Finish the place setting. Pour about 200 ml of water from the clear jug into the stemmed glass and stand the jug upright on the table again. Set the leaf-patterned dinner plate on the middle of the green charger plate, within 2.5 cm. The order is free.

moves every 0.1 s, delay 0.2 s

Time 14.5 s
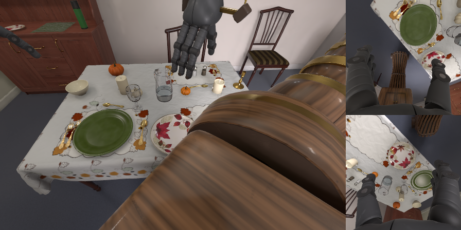C548 R517545344500600500436500423126t500425645i523574647m500574647r477574647e598505325 L387544336500600500564500577126t500576645i523426647m500426647r477426647e423515263

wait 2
R499500502
R497501506499499501500
R495502510498498503500 L500500500
R494504514498498504500
R493506517498498504500
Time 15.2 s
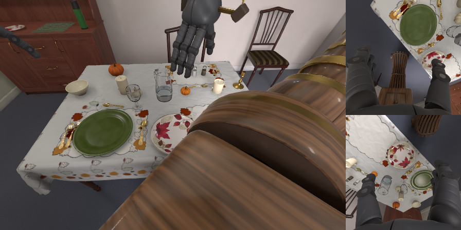C548 R516545345499600499437499423126t500425645i523574647m500574647r477574647e598506326 L387544336500600500564500577126t500576645i523426647m500426647r477426647e423516264

R492507520497497504500
R490509523497497505500
R489513525496497506500
R489517527496498506500
R490520529495498506500
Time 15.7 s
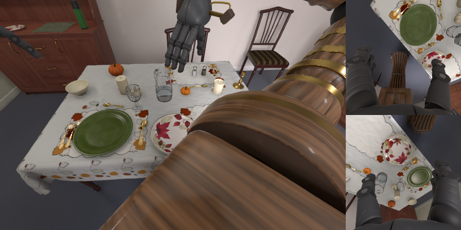C548 R511549357490599493442488420126t500425645i523574647m500574647r477574647e595515336 L387544336500600500564500577126t500576645i523426647m500426647r477426647e423516264

R490524529495498506500
R489528528494499505500
R490532527494500505500
R491535525494500505500
R491537524494500505500
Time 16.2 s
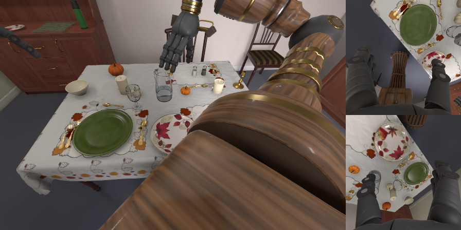C548 R505561370481596482446474420126t500425645i523574647m500574647r477574647e590533349 L387544336500600500564500577126t500576645i523426647m500426647r477426647e423515263

R493539521494501503500e490534508
R494540517494501503500e490536507
R495540513494501503500
R496538510494501502500
R497534508495501501500
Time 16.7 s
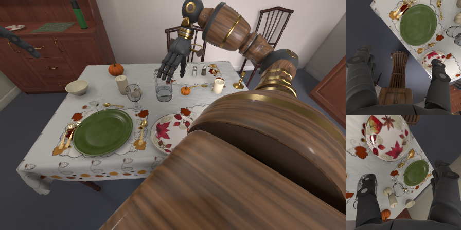C548 R500582382473591470448460425126t500425645i523574647m500574647r477574647e584556355 L387544336500600500564500577126t500576645i523426647m500426647r477426647e423515263

R498530506496501501500
R499525503496501500500
R499519501497501500500
R499513500
R500506500
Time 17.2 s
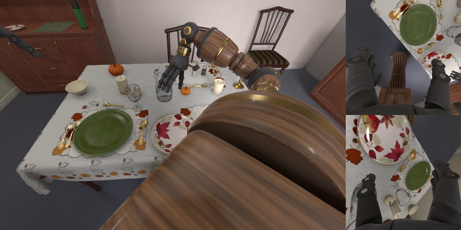C548 R499601386470587460448450431126t500425645i523574647m500574647r477574647e580571356 L387544336500600500564500577126t500576645i523426647m500426647r477426647e423515263

R500501500500500500500
hold
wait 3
R500499499
hold
hold
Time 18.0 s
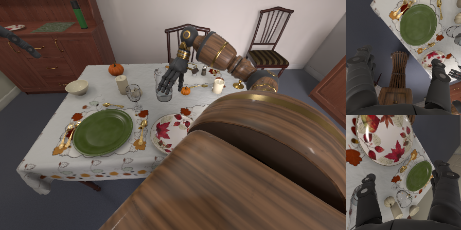C548 R498604387470587460447450431126t500425645i523574647m500574647r477574647e579574356 L387544336500600500564500577126t500576645i523426647m500426647r477426647e423515263

R503503501499500500500t500502500i500498500m500498500r500498500
R505508503498500501500t500511500i500489500m500489500r500489500
R509516507497499501500t500512500i500488500m500488500r500488500
R513523510497499502500t500510499i500489499m500489499r500489499
R515527510496499502500t500507499i500490499m500490499r500490499
R517528510496499502500t500506500i500489500m500489500r500489500
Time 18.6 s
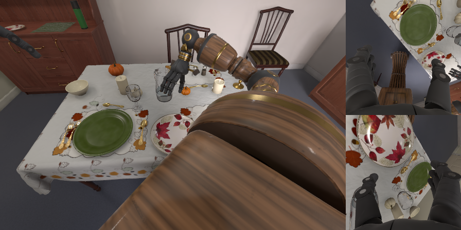C548 R500606388470586458448448432118t500431646i523566647m500566647r477566647e580574355 L387544336500600500564500577126t500576645i523426647m500426647r477426647e423515263

R518529510496499503500t500506500i500488500m500488500r500488500
R519529509496500503500t500507500i500487500m500487500r500487500
R519528508496500503500t500508500i500488500m500488500r500488500
R519528508496500503500t500509499i500488500m500488500r500488500
R519529506496500503500t500510499i500488500m500488500r500488500
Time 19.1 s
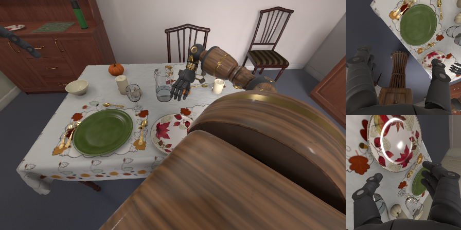C548 R509622393466580451452440436090t500442645i523549647m500549647r477549647e580580353 L387544336500600500564500577126t500576645i523426647m500426647r477426647e423515263

R520529505497500503500t500510500i500488500m500488500r500488500
R520530503497500503500t500511500i500488500m500488500r500488500
R519530501497500503500t500511500i500489500m500489500r500489500
R517530499497500503500t500512500i500495500m500495500r500495500
R514528497497500503500t500512500i500496500m500496500r500496500
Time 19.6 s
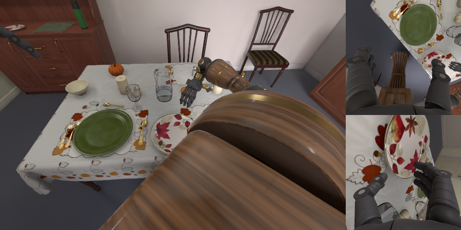C548 R520638397461574445456433441060t500454645i523531647m500531647r477531647e577588351 L387544336500600500564500577126t500576645i523426647m500426647r477426647e423515263

R510521497498500502500t500512500
R506513498499500501500t500502500i500499500m500499500r500499500
R503506498t500505498i500496499m500496499r500496499
Rt500504500i500499500m500499500r500499500
Rt500505500i500501500m500501500r500501500
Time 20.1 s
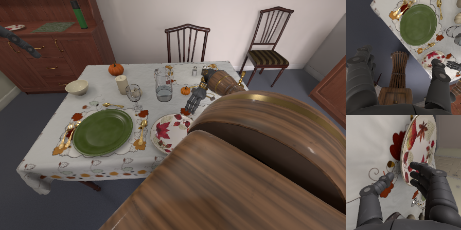C548 R527653396457568441460427445035t500470645i523523647m500523647r477523647e574594349 L387544336500600500564500577126t500576645i523426647m500426647r477426647e423515263

Ri500501500m500501500r500501500
R499500500t500503500i500499500m500499500r500499500
R497503497i500501500m500501500r500501500
R494506493t500504499i500498500m500498500r500498500
R491510488t500501500i500501500m500501500r500501500
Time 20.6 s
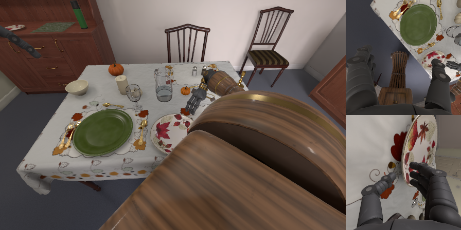C548 R527653396457568441460427445029t500475645i523522646m500522646r477522646e574594349 L387544336500600500564500577126t500576645i523426647m500426647r477426647e423515263

R489512485
R489510485
R490506487
R490502488
R491500488
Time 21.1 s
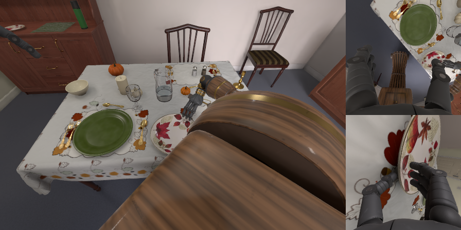C548 R523658390457568441460427445028t500476645i523522646m500522646r477522646e576597346 L387544336500600500564500577126t500576645i523426647m500426647r477426647e423515263

R494500491
R496500493
hold
R499499499
hold
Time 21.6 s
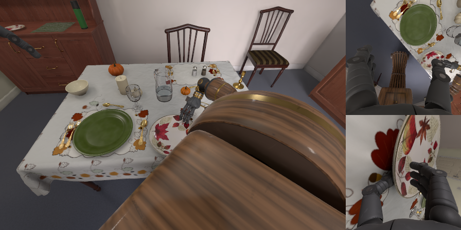C548 R518659384457568441460427445029t500475645i523522646m500522646r477522646e580596344 L387544336500600500564500577126t500576645i523426647m500426647r477426647e423515263

Rt500499500i500496500m500496500r500496500
hold
Ri500496500m500496500r500496500
Ri500496500m500496500r500496500
Ri500496500m500496500r500496500
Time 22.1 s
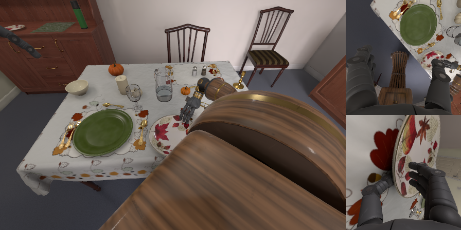C548 R518659384457568441460427445027t500475645i523519646m500519646r477519646e580596344 L387544336500600500564500577126t500576645i523426647m500426647r477426647e423515263

Ri500496500m500496500r500496500
Ri500496500m500496500r500496500
Ri500496500m500496500r500496500
Ri500496500m500496500r500496500
Ri500495500m500495500r500495500
Ri500495500m500495500r500495500
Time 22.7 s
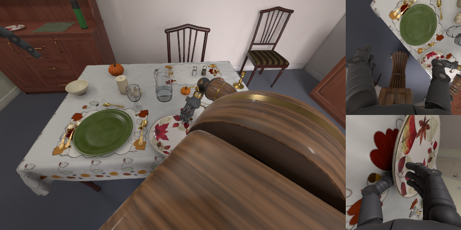C548 R518659384457568441460427445022t500475645i523514646m500514646r477514646e580596344 L387544336500600500564500577126t500576645i523426647m500426647r477426647e423515263

Ri500495500m500495500r500495500
Ri500495500m500495500r500495500
Ri500495500m500495500r500495500
Ri500495500m500495500r500495500
Ri500495500m500495500r500495500
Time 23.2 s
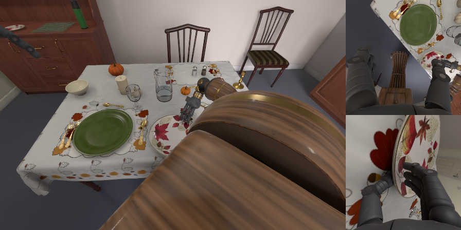C548 R518659384457568441460427445014t500475645i523507647m500507647r477507647e580596344 L387544336500600500564500577126t500576645i523426647m500426647r477426647e423515263

Rt500504499i500499499m500499499r500499499
Rt500511497i500496498m500496498r500496498
Rt500519494i500493496m500493496r500493496
Rt500522491i500491495m500491495r500491495
Ri500492496r500492496
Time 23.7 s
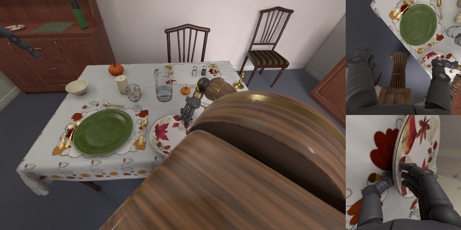C548 R518659384457568441460427445007t500477644i523501646m500501646r477501646e580596344 L387544336500600500564500577126t500576645i523426647m500426647r477426647e423515263

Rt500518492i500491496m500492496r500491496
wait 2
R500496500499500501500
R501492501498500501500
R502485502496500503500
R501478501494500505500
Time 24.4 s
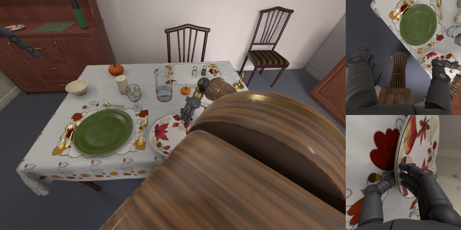C548 R518659384456567440461426445000t500481643i523499645m500499644r477499645e579596344 L387544336500600500564500577126t500576645i523426647m500426647r477426647e423515263

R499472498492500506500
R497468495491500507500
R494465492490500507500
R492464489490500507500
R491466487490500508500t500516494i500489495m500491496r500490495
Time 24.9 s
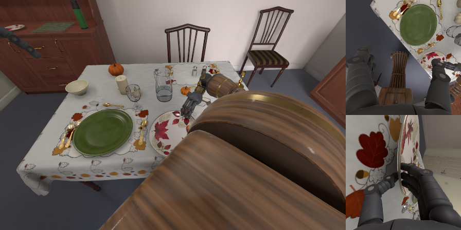C548 R518648384452557434466418454000t500482643i523500645m500499645r477500645e580593346 L387544336500600500564500577126t500576645i523426647m500426647r477426647e423515263

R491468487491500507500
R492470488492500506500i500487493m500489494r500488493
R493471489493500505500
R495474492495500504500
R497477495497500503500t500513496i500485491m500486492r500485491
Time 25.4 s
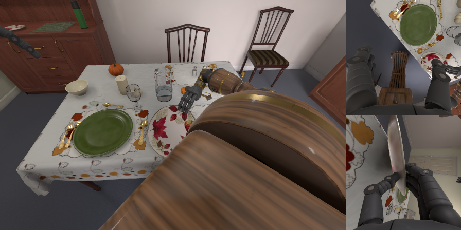C548 R513630378446539425477408469000t500483642i523502647m500501647r477501647e584586347 L387544336500600500564500577126t500576645i523426647m500426647r477426647e423515263

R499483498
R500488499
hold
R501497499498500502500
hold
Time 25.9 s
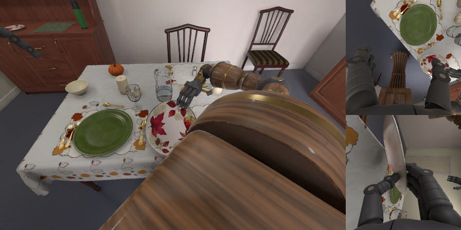C548 R511618375444533424481405474000t500484642i523502647m500502647r477503647e587576349 L387544336500600500564500577126t500576645i523426647m500426647r477426647e423515263

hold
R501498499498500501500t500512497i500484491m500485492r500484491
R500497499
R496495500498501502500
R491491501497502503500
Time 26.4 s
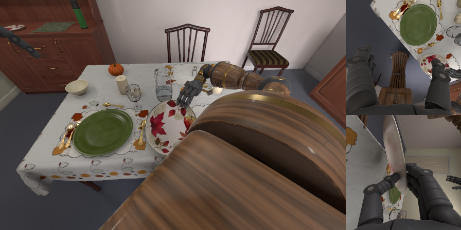C548 R511618375444532423481405474000t500484642i523502647m500502647r477503647e587576349 L387544336500600500564500577126t500576645i523426647m500426647r477426647e423515263

R481485501496503503500
R471481501496505503500
R461483501497508503500
R455486500497510503500
R452491499497511502500t500511498i500484490m500485491r500483490
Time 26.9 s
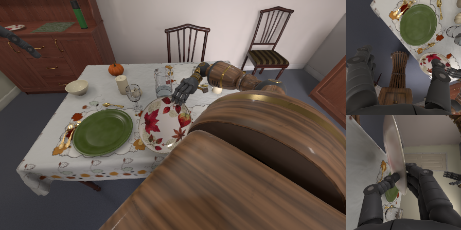C548 R505613375441528425482404478001t500483642i523502647m500502647r477503647e585579349 L387544336500600500564500577126t500576645i523426647m500426647r477426647e423515263

R451494498498511502500
R450496497499512502500
R449496497499513501500
R449496496499513501500
R450496495499513501500
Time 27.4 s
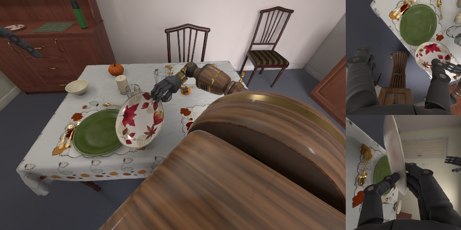C548 R476608375426526438480403483001t500483642i523502647m500501647r477502647e578592348 L387544336500600500564500577126t500576645i523426647m500426647r477426647e423515263

R450496494499514501500
R450496494499514502500
R450498494499515502500
R450501494499515501500
R451505494500515501500
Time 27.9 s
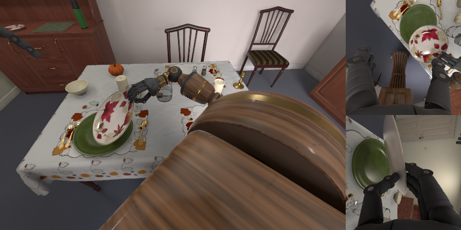C548 R448607373414527457476404489001t500483642i523502647m500501647r477502647e564607344 L387544336500600500564500577126t500576645i523426647m500426647r477426647e423515263

R453509494500515500500
R460513494500513499500
R468516494501511499500
R481518495501508499500
R492518497500505499500t500511498i500483489m500484490r500483489
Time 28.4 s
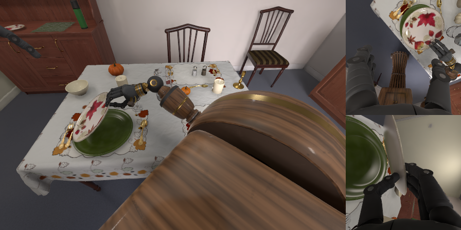C548 R423612370406529481471404496001t500483642i523502647m500501647r477502647e542624333 L388544336500600500564500577126t500576645i523426647m500426647r477426647e424515263

R502520499500502496500
R508522500501500493500
R512525501501500491500
R514527501501500488500t500517494i500489494m500490495r500489494
R515529501502500485500
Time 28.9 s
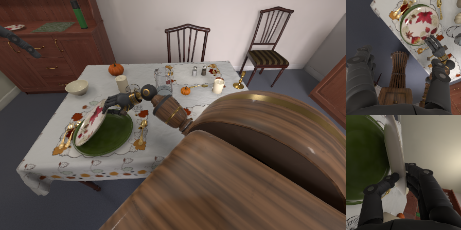C548 R418623369408538489462408497000t500483642i523501647m500501646r477501647e536629326 L387544336500600500564500577126t500576645i523426647m500426647r477426647e423515263

R513529501502500484500i500491496m500492496r500491496
R511531500502499484500
R509530500502499484500
R507528500502500483500
R505525500502500484500t500519492r500492496
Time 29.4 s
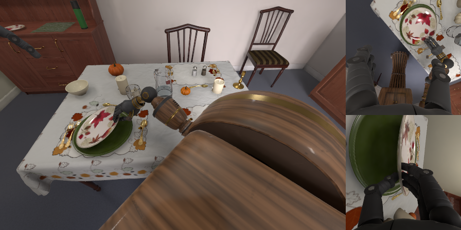C548 R426641370422562490438422494000t500482643i523500646m500499645r477500646e535630325 L387544336500600500564500577126t500576645i523426647m500426647r477426647e423515263

R502519500502500486500
R501514499501500488500
R501510499501500491500t500521490i500494497m500495497r500494497
R500505500501500494500
R500502500
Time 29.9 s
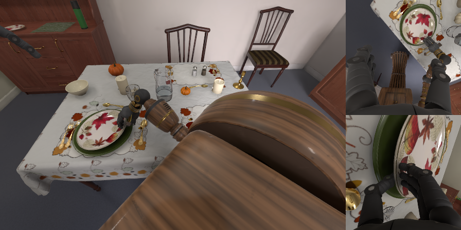C548 R428654370442581492420441491000t500480645i523499645m500498645r477499645e525631322 L387544336500600500564500577126t500576645i523426647m500426647r477426647e423515263

R500501500500500498500
hold
hold
R501500500501500497500t500517492i500495498m500497499r500495498
R502501500t500506498i500498500m500499500r500498500
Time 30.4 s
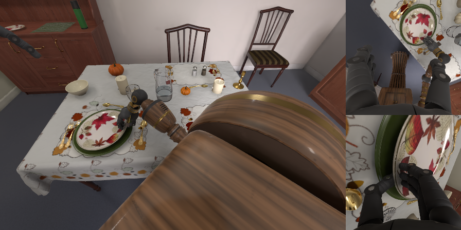C548 R428655370445583493417445491001t500480645i523500645m500498645r477500645e523631321 L387544336500600500564500577126t500576645i523426647m500426647r477426647e423515263

R503500500t500499500i500501500m500501500r500501500
R503500500t500498500i500502500m500502500r500502500
R502499500t500498499i500504500m500504500r500504500
R503499500t500497499i500505500m500505500r500505500
R509497500t500490499i500520501m500520501r500513500 L500499499
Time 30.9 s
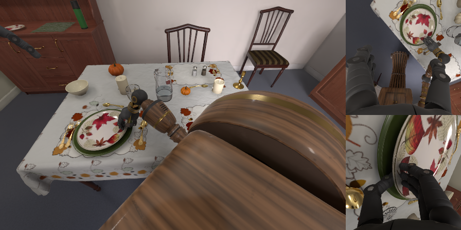C548 R429656370447585494416447490005t500476646i523501645m500500645r477501645e523631321 L387544336500600500564500577126t500576645i523426647m500426647r477426647e423515263

R516495501t500496499i500514501m500514501r500513501
R524490502t500488499i500515501m500515501r500519501
R528483502i500510500m500510501r500513501
R522471502t500486500i500515500m500516500r500517500
R514463502t500483500i500519500m500519500r500520500
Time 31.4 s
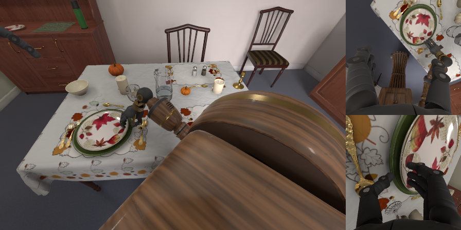C548 R438653371448585494416447490032t500467644i523519646m500518646r477519646e530630323 L387544336500600500564500577126t500576645i523426647m500426647r477426647e423515263

R507467500t500478500i500526500m500526500r500523500
R503476500t500481500i500524500m500525500r500523500
R501487500t500487500i500517500r500516500
Rt500496500
Rt500502500m500503500
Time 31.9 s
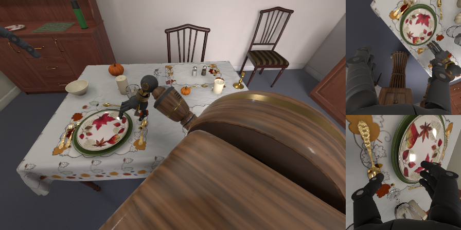C548 R443638372448585494416447490082t500445645i523546647m500545647r477545647e538625332 L387544336500600500564500577126t500576645i523426647m500426647r477426647e423515263

hold
R501499501501500501500t500501500i500503500m500503500r500503500
R503496508503500503500t500491500i500511500m500511500r500511500
R506491515505499505500t500482500i500518500m500518500r500519500
R510483522508498508500t500485501i500513501m500513501r500513501
R513477527512496511500i500507500r500507500
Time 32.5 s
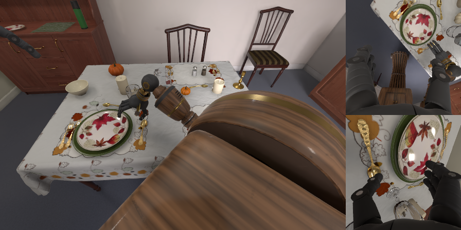C548 R444636374446584496417446489099t500441645i523558647m500558647r477557647e540624333 L387544336500600500564500577126t500576645i523426647m500426647r477426647e423515263

R513472523513493512500i500504499m500504499r500503499
R511471515512491512500t500497499i500503499m500503499r500503499
R509470507510490513500
R506470502509489513500m500501500
R504471498509490513500
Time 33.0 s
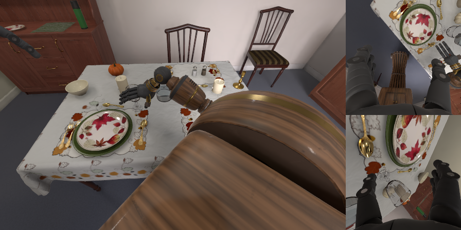C548 R449624385431572505430435470126t500426646i523573647m500573647r477573647e559612342 L387544336500600500564500577126t500576645i523426647m500426647r477426647e423516263

R501473496508490514500
R498474497508491516500
R496476499507493517500
R495479504507496517500
R494482510508500517500
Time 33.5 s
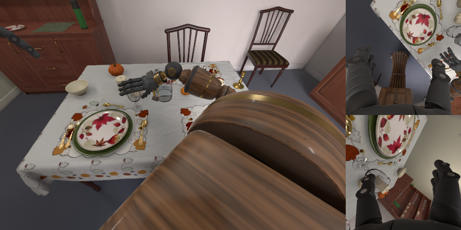C548 R450608385414550500457427447126t500424645i523574646m500574647r477574646e576595348 L387544336500600500564500577126t500576645i523426647m500426647r477426647e423516263

R494487516508504517500
R494491520508506517500
R495495522508508516500
R495498523508510514500
R494501522509512513500
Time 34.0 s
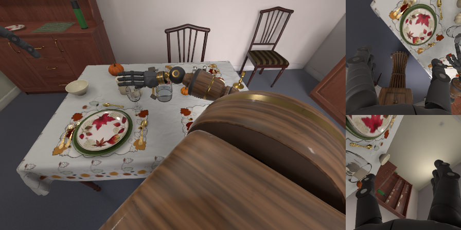C548 R447598391402520507480425437126t500424645i523574646m500574647r477574646e578595346 L387544336500600500564500577126t500576645i523426647m500426647r477426647e423516263

R494502521509513512500
R494503519508514511500
R493503517507515510500
R492504515507516508500
R492503513507517507500
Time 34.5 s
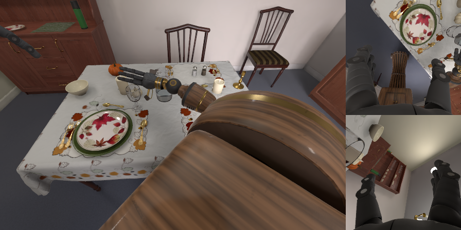C548 R444598404405494530483431429126t500424645i523574646m500574647r477574646e569611338 L387544336500600500564500577126t500576645i523426647m500426647r477426647e423516263

R493502510507518506500
R493501508506518505500
R494498507505518504500
R496497505505518503500
R498496504504519501500
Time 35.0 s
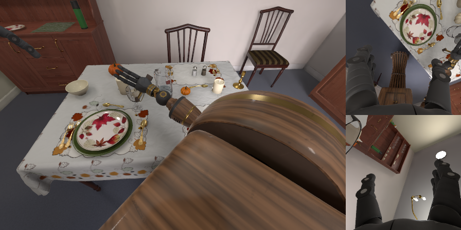C548 R440599412421477556468437429126t500424645i523574646m500574647r477574646e553626327 L387544336500600500564500577126t500576645i523426647m500426647r477426647e423516263

R501495503502519500500
R505493502501519499500
R508492501500519499500
R511493500499519498500
R514495500498519496500
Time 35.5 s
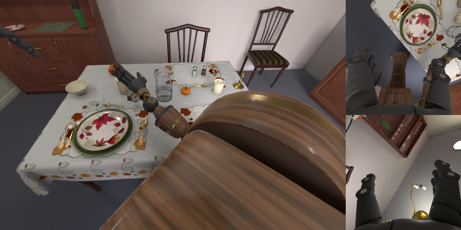C548 R440597414445471579445441441126t500424645i523574646m500574647r477574646e538634317 L387544336500600500564500577126t500576645i523426647m500426647r477426647e423516263

R518495500496519496500
R520497500495518496500
R522499500494517494500
R524502500493517493500
R526504499492516493500
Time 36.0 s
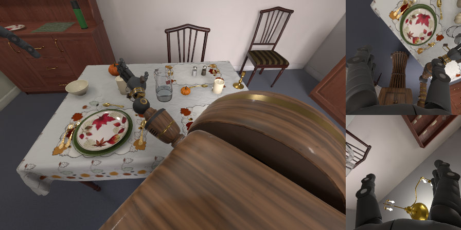C548 R449595415475479594425443467126t500424645i523574646m500574647r477574646e528636311 L387544336500600500564500577126t500576645i523426647m500426647r477426647e423516263

R526507499490515493500
R525510499489514492500
R524513500489513492500
R523517501488512491500
R521520502487511490500
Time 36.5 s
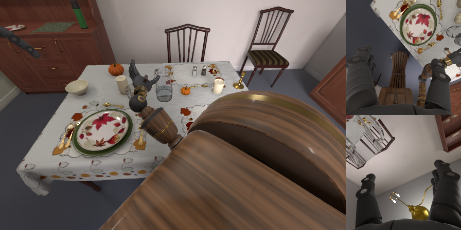C548 R463598415501497600412453500126t500424645i523574646m500574647r477574646e525636310 L387544336500600500564500577126t500576645i523426647m500426647r477426647e423516263

R519524505487510490500
R517529507487509490500
R513535511487509489500
R508540514487508489500
R502545516488506490500
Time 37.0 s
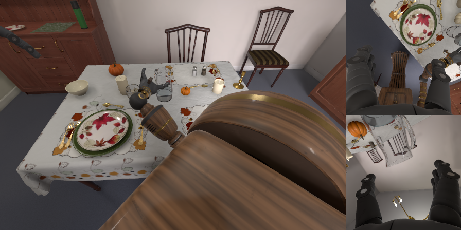C548 R475612417522518596407474527126t500424645i523574646m500574647r477574646e525635313 L387544336500600500564500577126t500576645i523426647m500426647r477426647e423516263

R497546516490505491500
R495537512493503493500
R495524507496501496500
R497511503498500498500
R499503500
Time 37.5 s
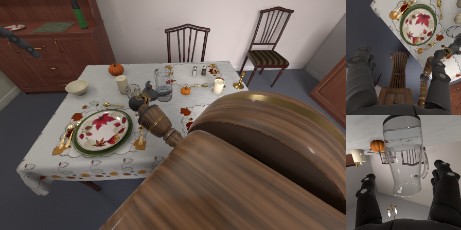C548 R476635425538530588408498540126t500424645i523574646m500574647r477574646e518631318 L387544336500600500564500577126t500576645i523426647m500426647r477426647e423515263

hold
hold
R502501504500499500500
R504503508500497500500
R508506514500497500500
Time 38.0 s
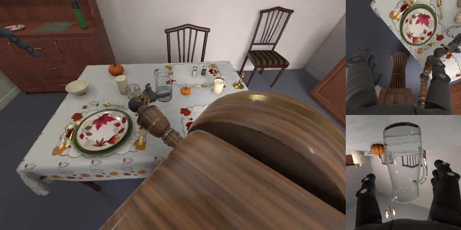C548 R475638426538531587408500540126t500424645i523574646m500574647r477574646e516631318 L387544336500600500564500577126t500576645i523426647m500426647r477426647e423516263

R510507518500497500500
R510508520
R509507521500498501500
R508506520
R507506518500500500500
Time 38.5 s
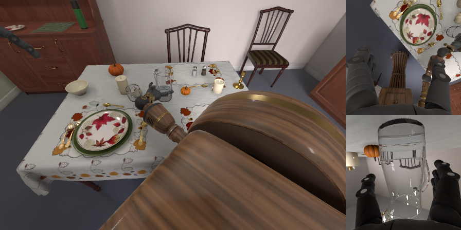C548 R479642435534531589407500536126t500424645i523574646m500574647r477574646e520630323 L387544336500600500564500577126t500576645i523426647m500426647r477426647e423516263

R506505514
R504503509
hold
hold
R500499500t500505500i500495500m500496500r500495500
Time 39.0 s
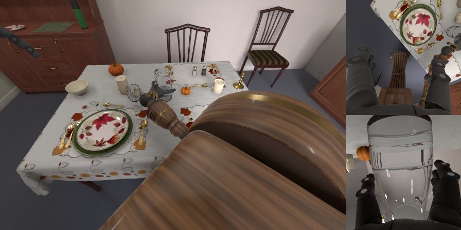C548 R482645443534531589406500535126t500424645i523574646m500574647r477574646e521626328 L387544336500600500564500577126t500576645i523426647m500426647r477426647e423515263

Rm500495500r500494500
Rt500505500i500495500m500495500r500495500
Rt500504500i500495500m500496500r500495500
Rt500504500i500495500m500496500r500495500
Ri500495500m500496500r500495500
Rt500503500i500496500m500496500r500495500
Rt500503500i500501500m500496500r500495500
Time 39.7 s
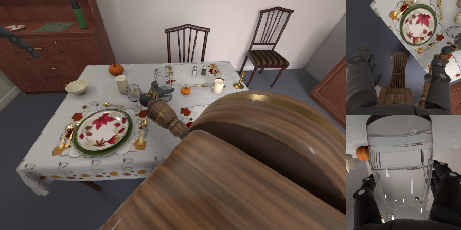C548 R482645443533531589406500535117t500432645i523565647m500566647r477565647e521626329 L387544336500600500564500577126t500576645i523426647m500426647r477426647e423516263

Rt500503500i500501500m500496500r500495500
Rt500503500m500496500r500495500
Rt500503501i500497501m500499501r500498501
Rt500513502i500492501m500494501r500493501
Rt500523503i500487502m500489502r500488502
Rt500525502i500487502m500487501r500486501
Rt500525501i500486502m500486501r500485501
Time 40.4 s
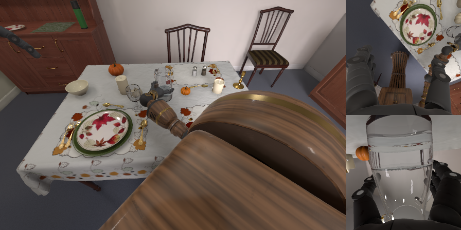C548 R482645443534531589406500535108t500436645i523564647m500562647r477559647e521626329 L387544336500600500564500577126t500576645i523426647m500426647r477426647e423516263

Ri500485502
hold
Rm500486502
hold
R501499499
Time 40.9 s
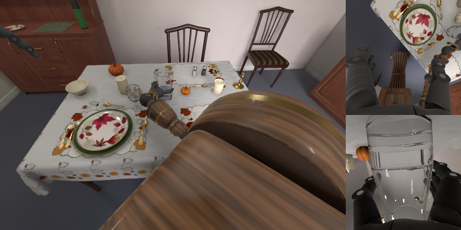C548 R482645443534531589406500535106t500437645i523563647m500561647r477558647e521626329 L387544336500600500564500577126t500576645i523426647m500426647r477426647e423516263

R501496499
R500491500
R499482501
R498472504
R495466511501499500500
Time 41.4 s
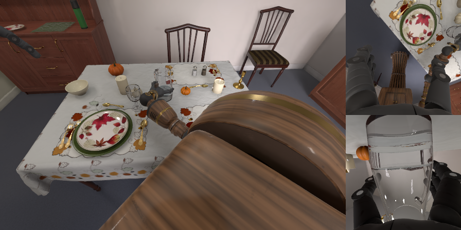C548 R483644443534532589406500535106t500437645i523563647m500561647r477558647e522626328 L387544335500600500564500577126t500576645i523426647m500426647r477426647e423515263

R491463518
R487463526501498501500
R486465531
R488465533502498501500
R491462533503498502500
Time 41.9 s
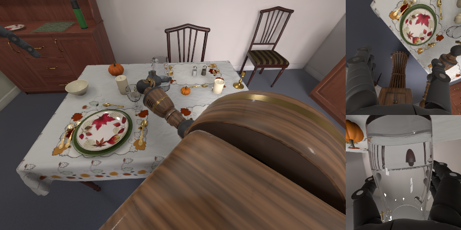C548 R478628454532531590406500533106t500437645i523563647m500561647r477558647e517620336 L387544336500600500564500577126t500576645i523426647m500426647r477426647e423515263

R494461532504499503500
R496460531505499503500
R498462530506499505500
R498463529508499507500
R493467524511498508500
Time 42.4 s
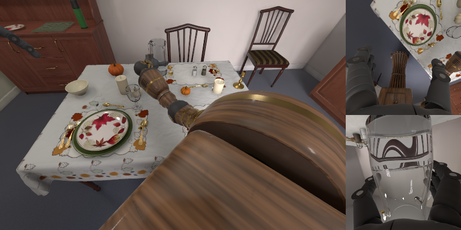C548 R474609473529527592405494531106t500437645i523563647m500561647r477558647e507604348 L387544336500600500564500577126t500576645i523426647m500426647r477426647e423515263

R487472517513497510500
R479480508513495510500
R471485501512493510500
R464490494511491510500
R460490490511489509500
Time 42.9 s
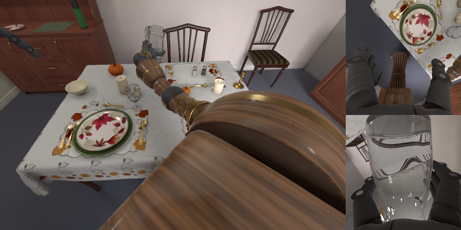C549 R466596483520512597406473523106t500436645i523562647m500560647r477558647e500590353 L387544336500600500564500577126t500576645i523426647m500426647r477426647e423515263

R457493485510488509500t500526502i500488502r500488501
R457494483508488509500
R456495481507488508500
R457495479506489507500
R457496477505488506500
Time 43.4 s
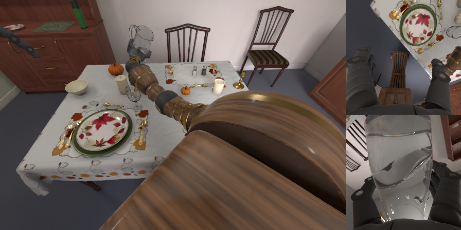C549 R443594477499498600411455498106t500436645i523562647m500560647r477557647e495592349 L387544335500600500564500577126t500576645i523426647m500426647r477426647e423515263

R458496476504488506500
R460497475503488506500
R460496474503488505500
R461497472503488505500
R462498471502488505500
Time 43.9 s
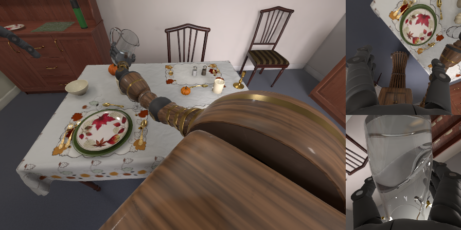C549 R419594465477490597419447475106t500436645i523562647m500560647r477557647e489595343 L387544336500600500564500577126t500576645i523426647m500426647r477426647e423515263

R463499470502488504500
R464498469502488503500
R465501468501488502500
R467504467500488501500
R470509467500488500500
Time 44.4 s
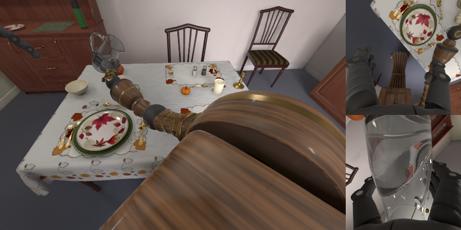C548 R397596449456485589431443457106t500436645i523562647m500560647r477557647e484599337 L387544336500600500564500577126t500576645i523426647m500426647r477426647e424515263

R476514468500489499500
R488523472501491496500
R499530476501493495500
R511534480501497495500
R518533481501499496500
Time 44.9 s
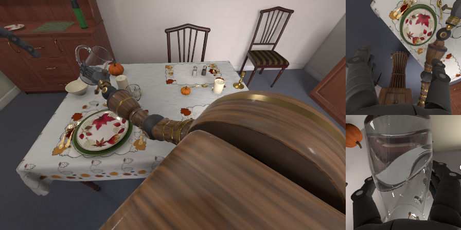C548 R385607433439488579438446444106t500436645i523562647m500560647r477557647e483605330 L387544336500600500564500577126t500576645i523426647m500426647r477426647e424515263

R519529477
R516522472500501502500
R511511472500502506500
R509501477500501509500
R508494487500500512500
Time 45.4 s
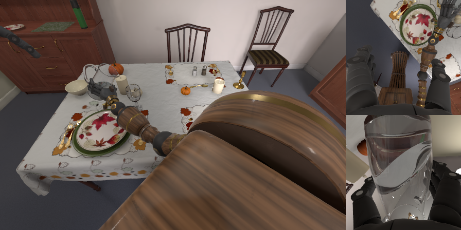C549 R392625420438491578436448443106t500436645i523562647m500560647r477557647e492620320 L387544335500600500564500577126t500576645i523426647m500426647r477426647e423515263

R510492495500500514500
R510489499501500514500
R508490499501500513500
R506491499500500512500
R505492499500500510500
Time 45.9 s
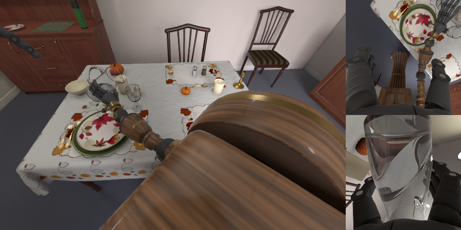C548 R397624416442478578449435444106t500436645i523562647m500560647r477557647e496624315 L387544336500600500564500577126t500576645i523426647m500426647r477426647e423515263

R504493499501500507500t500527502m500489501
R502494499501500505500
R501495499
hold
R501496499500501501500
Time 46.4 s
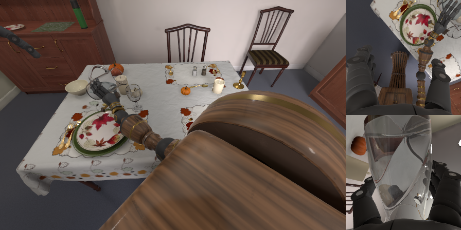C548 R399622416445470578458429443106t500436645i523562647m500559647r477557647e495624315 L387544336500600500564500577126t500576645i523426647m500426647r477426647e423515263

hold
R501495499500500501500
hold
R501496499
R501496498500500502500
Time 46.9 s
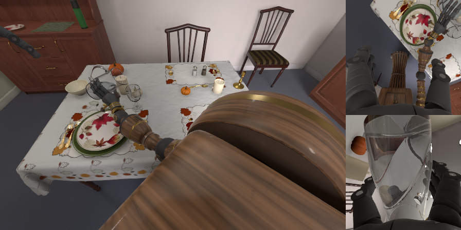C548 R399622416446470578458429444106t500436645i523562647m500559647r477557647e495624315 L387544336500600500564500577126t500576645i523426647m500426647r477426647e424515263

R502495498501501504500
R503493497501502506500
R504492497501502507500
R503491497501502507500
R503491498501502507500
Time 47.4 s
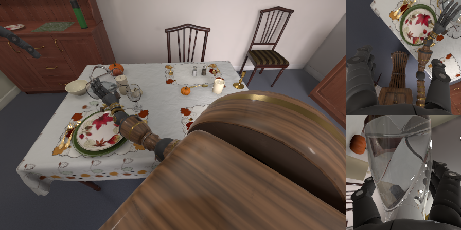C548 R400621415448467579461427444106t500435645i523562647m500559647r477557647e494624315 L387544336500600500564500577126t500576645i523426647m500426647r477426647e424515263

R502490499500501507500
R501491499500500506500
R501490499500500506500
R501491499500500506500
R501491499501500506500
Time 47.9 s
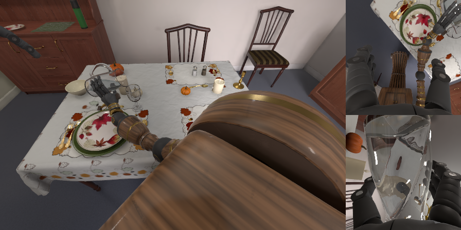C548 R401618415455461580469423445106t500435645i523561647m500559647r477557647e492623315 L387544336500600500564500577126t500576645i523426647m500426647r477426647e424515263

R501491499501500505500
R501491499500500504500
R502492499500500504500
R502493499
R501493499501500502500
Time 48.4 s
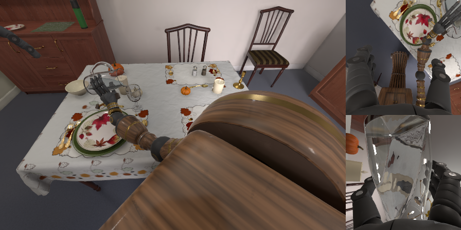C548 R401615415458457580476420445106t500435645i523561647m500559647r477557647e491621315 L387544336500600500564500577126t500576645i523426647m500426647r477426647e424515263

R501493499501500503500t500529502i500490501r500490500
R501494499500500503500
R501494499500500503500
R501494499
R501494499500500502500
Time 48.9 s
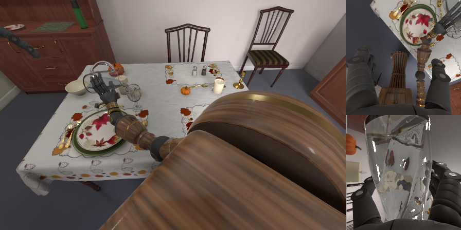C548 R402614415460455580479419445106t500435645i523561647m500559647r477557647e490621315 L387544336500600500564500577126t500576645i523426647m500426647r477426647e424515263

R502494499500500503500
R502494499
R501494500501500502500
R501494500500501502500
R501494499500501502500
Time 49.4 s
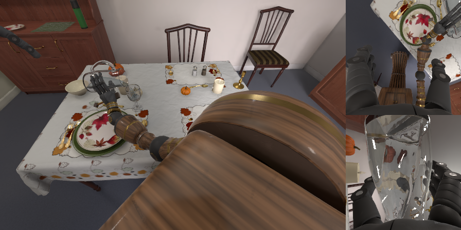C548 R402613415462454580482418445106t500435645i523561647m500559647r477557646e490621315 L387544336500600500564500577126t500576645i523426647m500426647r477426647e423515263

hold
hold
hold
hold
hold
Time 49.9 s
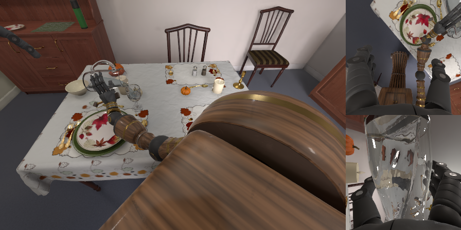C548 R402612415463453580483418445106t500435645i523561647m500559647r477557646e489620316 L387544336500600500564500577126t500576645i523426647m500426647r477426647e423515263

R501495499
hold
hold
hold
hold
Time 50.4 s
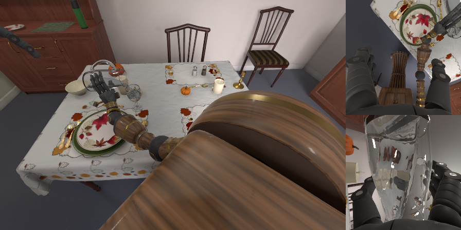C548 R402612415463453580483418445106t500435645i523561647m500559647r477557646e489620315 L387544336500600500564500577126t500576645i523426647m500426647r477426647e423515263

hold
R501496499
hold
hold
hold
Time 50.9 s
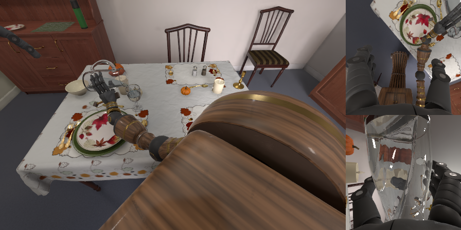C548 R402612415463453580483418445106t500435645i523561647m500559647r477557646e489620315 L387544336500600500564500577126t500576645i523426647m500426647r477426647e423515263

hold
hold
hold
hold
hold
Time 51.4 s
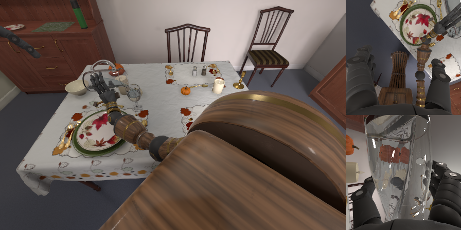C548 R402612415463453580483418445106t500435645i523562647m500559647r477557646e489620315 L387544336500600500564500577126t500576645i523426647m500426647r477426647e423515263

hold
hold
hold
hold
hold
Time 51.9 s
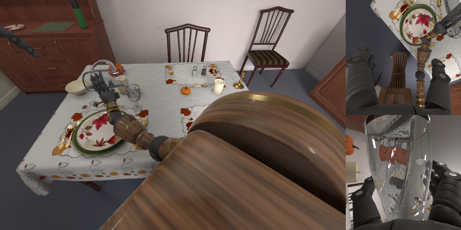C548 R402612415463453580483418445106t500435645i523562647m500559647r477557646e489620315 L387544336500600500564500577126t500576645i523426647m500426647r477426647e423515263

hold
hold
hold
hold
hold
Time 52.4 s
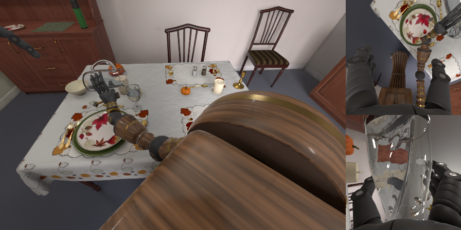C548 R402612415463453580483418445106t500435645i523562647m500559647r477557646e489620315 L387544336500600500564500577126t500576645i523426647m500426647r477426647e423515263

hold
hold
hold
hold
hold
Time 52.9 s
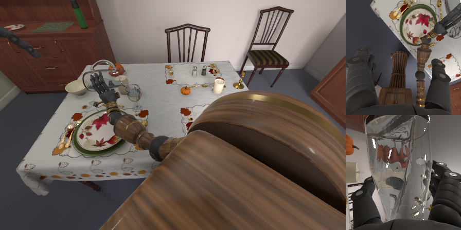C548 R402612415463453580483418445106t500435645i523562647m500559647r477557646e489620315 L387544336500600500564500577126t500576645i523426647m500426647r477426647e423515263

hold
hold
hold
hold
hold
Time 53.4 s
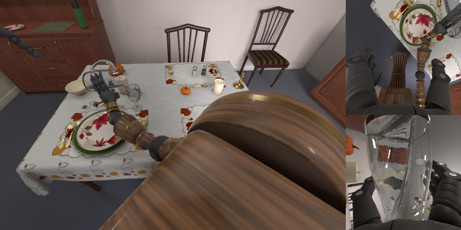C548 R402612415463453580483418445106t500435645i523562647m500559647r477557646e489620315 L387544336500600500564500577126t500576645i523426647m500426647r477426647e423515263

hold
hold
hold
hold
hold
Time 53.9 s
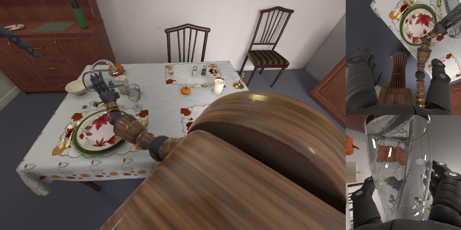C548 R402612415463453580483418445106t500435645i523562647m500559647r477557646e489620315 L387544336500600500564500577126t500576645i523426647m500426647r477426647e423515263

hold
hold
hold
R500499499500499498500
R499503499500499494500
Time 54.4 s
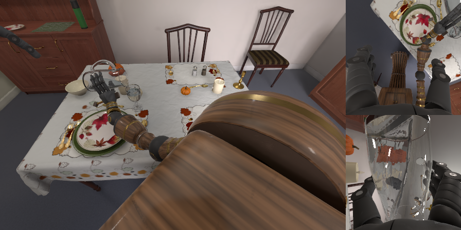C548 R402612415463453580483418445106t500435645i523562647m500559647r477557646e489620315 L387544336500600500564500577126t500576645i523426647m500426647r477426647e423515263

R499507499501500491500
R499509499501500489500
R498510499500500487500
R497509499500500486500
R496507499500500486500
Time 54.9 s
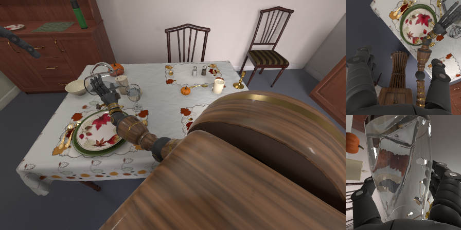C548 R401617415456460580471422445106t500435645i523562647m500559647r477557646e492622315 L387544336500600500564500577126t500576645i523426647m500426647r477426647e423515263

R495504499500500486500
R496501499500500489500
R497500499500500492500
R499499499500500496500
R500497499
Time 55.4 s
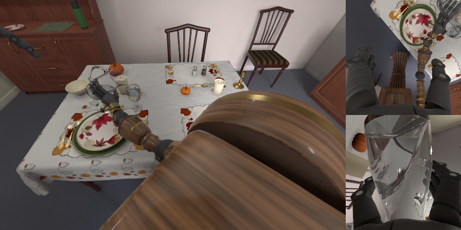C548 R398622415447472580452432445106t500435645i523562647m500559647r477557646e495624314 L387544336500600500564500577126t500576645i523426647m500426647r477426647e423515263

hold
hold
Rt500530502i500490501m500490501r500489501
hold
hold
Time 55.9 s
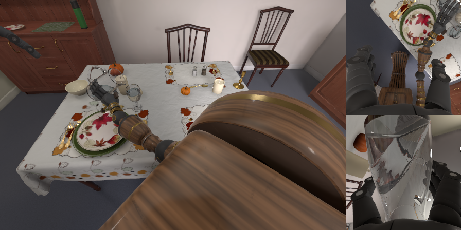C548 R398622415446474580451433445106t500435645i523562647m500560647r477557646e495625314 L387544336500600500564500577126t500576645i523426647m500426647r477426647e423515263

hold
R499498499500500498500
R497499499500500495500
R494502500500500491500
R493503501499500487500
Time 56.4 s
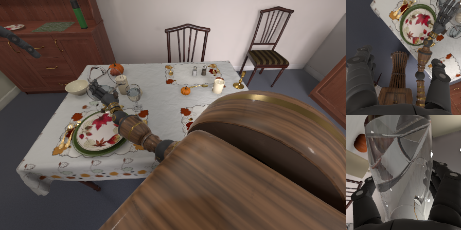C548 R398623415446475580449434445106t500436645i523562646m500560647r477557646e495625314 L387544336500600500564500577126t500576645i523426647m500426647r477426647e423515263

R496502500499502487500
R502498497499505490500
R511491491499509494500
R520482485500513498500
R524472480500515500500
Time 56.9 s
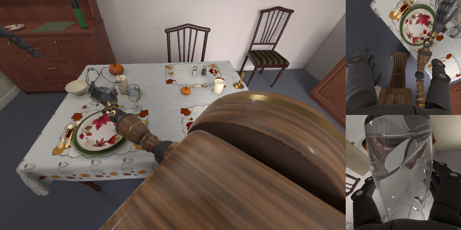C548 R396625414446488583433445449106t500436645i523562646m500560647r477557646e494625312 L387544336500600500564500577126t500576645i523426647m500426647r477426647e424515263

R524465478500514501500
R525460480500512501500
R527458483501511500500
R531458490501510500500
R535461496501509500500
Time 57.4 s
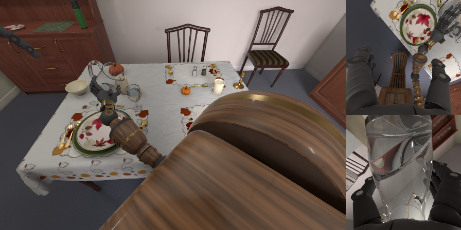C548 R410609405468490594423446468106t500436645i523562646m500560647r477558646e495630299 L387544336500600500564500577126t500576645i523426647m500426647r477426647e423516263

R539466503501509499500
R542473508500510498500
R544479513500510497500
R545486516499509497500
R545493519498509496500
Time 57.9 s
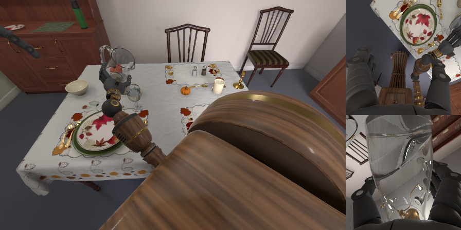C548 R430593406485491598416448482106t500436645i523562646m500560647r477558646e499632297 L387544336500600500564500577126t500576645i523426647m500426647r477426647e423516263

R545498521497509495500
R544503522496508495500
R543506522495508495500
R542510522495508494500
R541514522495508493500
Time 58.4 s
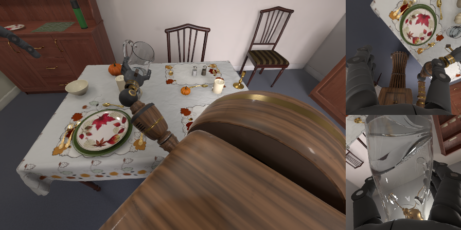C548 R455593418500498600410456499106t500436645i523563646m500560647r477558646e513633311 L387544336500600500564500577126t500576645i523426647m500426647r477426647e423515263

R539519521494508493500
R536523519493507493500
R530529516493506493500
R523534513493506493500
R513539510493505493500
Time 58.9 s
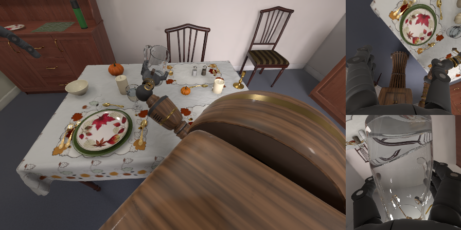C548 R476605431514509599406470516106t500437645i523563646m500561647r477558646e530630323 L387544336500600500564500577126t500576645i523426647m500426647r477426647e423515263

R504542508492504492500
R498541508491504492500
R496537510490504492500
R500529513490506492500
R504521513491507494500t500528502i500487502m500487501r500487501
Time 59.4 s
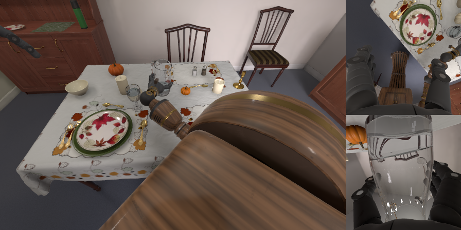C548 R481629437525521594405488528106t500437645i523563646m500561647r477558646e530630324 L387544336500600500564500577126t500576645i523426647m500426647r477426647e423515263

R506517509494505496500
R505516504497503498500
R502512501
R500508499
R500504498
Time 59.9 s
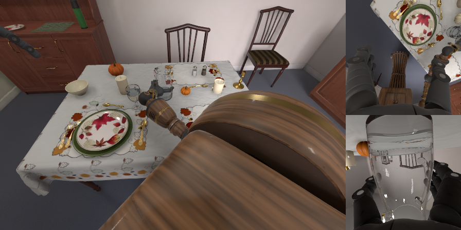C548 R483642443536530589407501537106t500438646i523563646m500561646r477559646e521626328 L387544336500600500564500577126t500576645i523426647m500426647r477426647e423515263

R500500498
hold
hold
R500499499
hold
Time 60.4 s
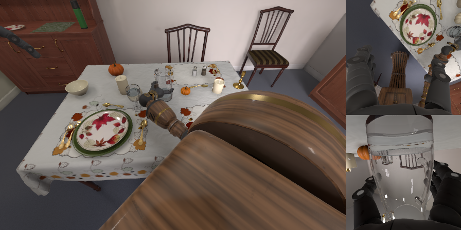C548 R483644443536530589407500537106t500438646i523564646m500561646r477559646e520626328 L387544336500600500564500577126t500576645i523426647m500426647r477426647e423516263

R500500499500500499500t500520502i500490502m500490502r500490501
Rt500507502i500497501m500497501r500497501
Rt500499500i500501500m500501500r500501500
Rt500498500i500502500m500502500r500502500
Rt500497500i500503500m500503500r500503500
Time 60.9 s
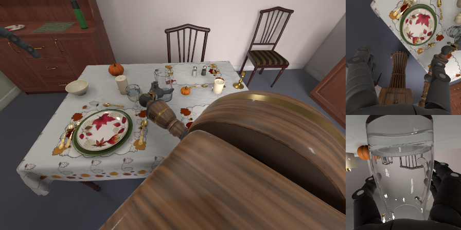C548 R483645443536529589407501537108t500437646i523564646m500562646r477560646e520626328 L387544336500600500564500577126t500576645i523426647m500426647r477426647e423516263

Rt500496500i500504500m500504500r500504500
Rt500492501i500508501m500510500r500513500
Rt500494500r500511500
Rt500495500r500508500
Rt500496499r500502500
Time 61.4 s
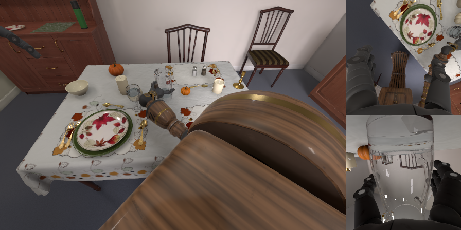C548 R483645443536529589407501537120t500431646i523571646m500569646r477567647e520626328 L387544336500600500564500577126t500576645i523426647m500426647r477426647e423516263

R500499499
R499498496
R497496491
R493494483
R490490476
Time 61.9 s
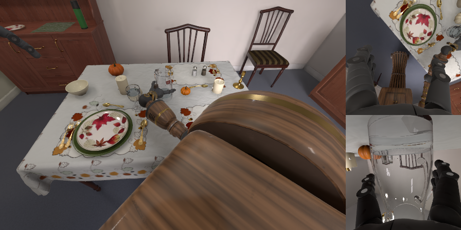C548 R482644442536529589407501537126t500424645i523575647m500574646r477574646e520626328 L387544336500600500564500577126t500576645i523426647m500426647r477426647e423516263

R488486471
R489483467
R494480466
R501481468
R505484475
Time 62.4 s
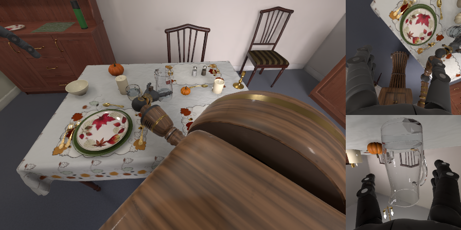C548 R477637427536530589407501537126t500424645i523574647m500574646r477574646e519631319 L387544336500600500564500577126t500576645i523426647m500426647r477426647e423516263

R507488484
R504494493
R501499498
hold
hold
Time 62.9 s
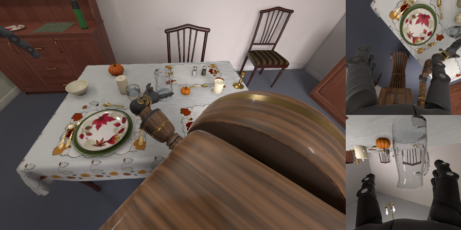C548 R479631417536529589407501537126t500424645i523574647m500574646r477574646e522635312 L387544336500600500564500577126t500576645i523426647m500426647r477426647e423516263

hold
hold
R500500501
hold
R500500501
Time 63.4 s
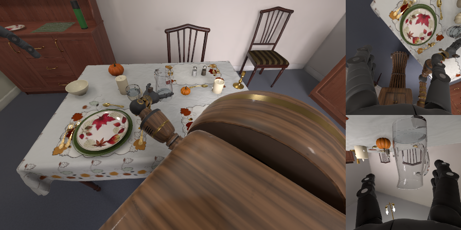C548 R479631417536529589407501537126t500424645i523574647m500574646r477574646e522635312 L387544336500600500564500577126t500576645i523426647m500426647r477426647e423516263

R500500500
hold
hold
hold
hold
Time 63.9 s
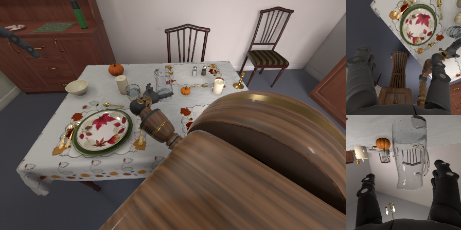C548 R479632418536529589407501537126t500424645i523574647m500574646r477574646e522635312 L387544336500600500564500577126t500576645i523426647m500426647r477426647e423516263

hold
hold
hold
hold
hold
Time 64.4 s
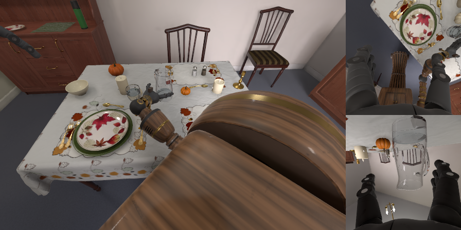C548 R479632418536529589407501537126t500424645i523574647m500574646r477574646e522635312 L387544336500600500564500577126t500576645i523426647m500426647r477426647e423516263

hold
hold
hold
hold
hold
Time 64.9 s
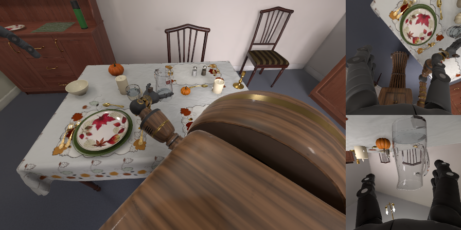C548 R479632418536529589407501537126t500424645i523574647m500574646r477574646e522635312 L387544336500600500564500577126t500576645i523426647m500426647r477426647e423516263

hold
hold
hold
hold
hold
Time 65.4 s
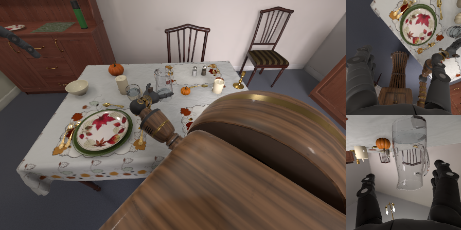C548 R479632418536529589407501537126t500424645i523574647m500574646r477574646e522635312 L387544336500600500564500577126t500576645i523426647m500426647r477426647e423516263

done
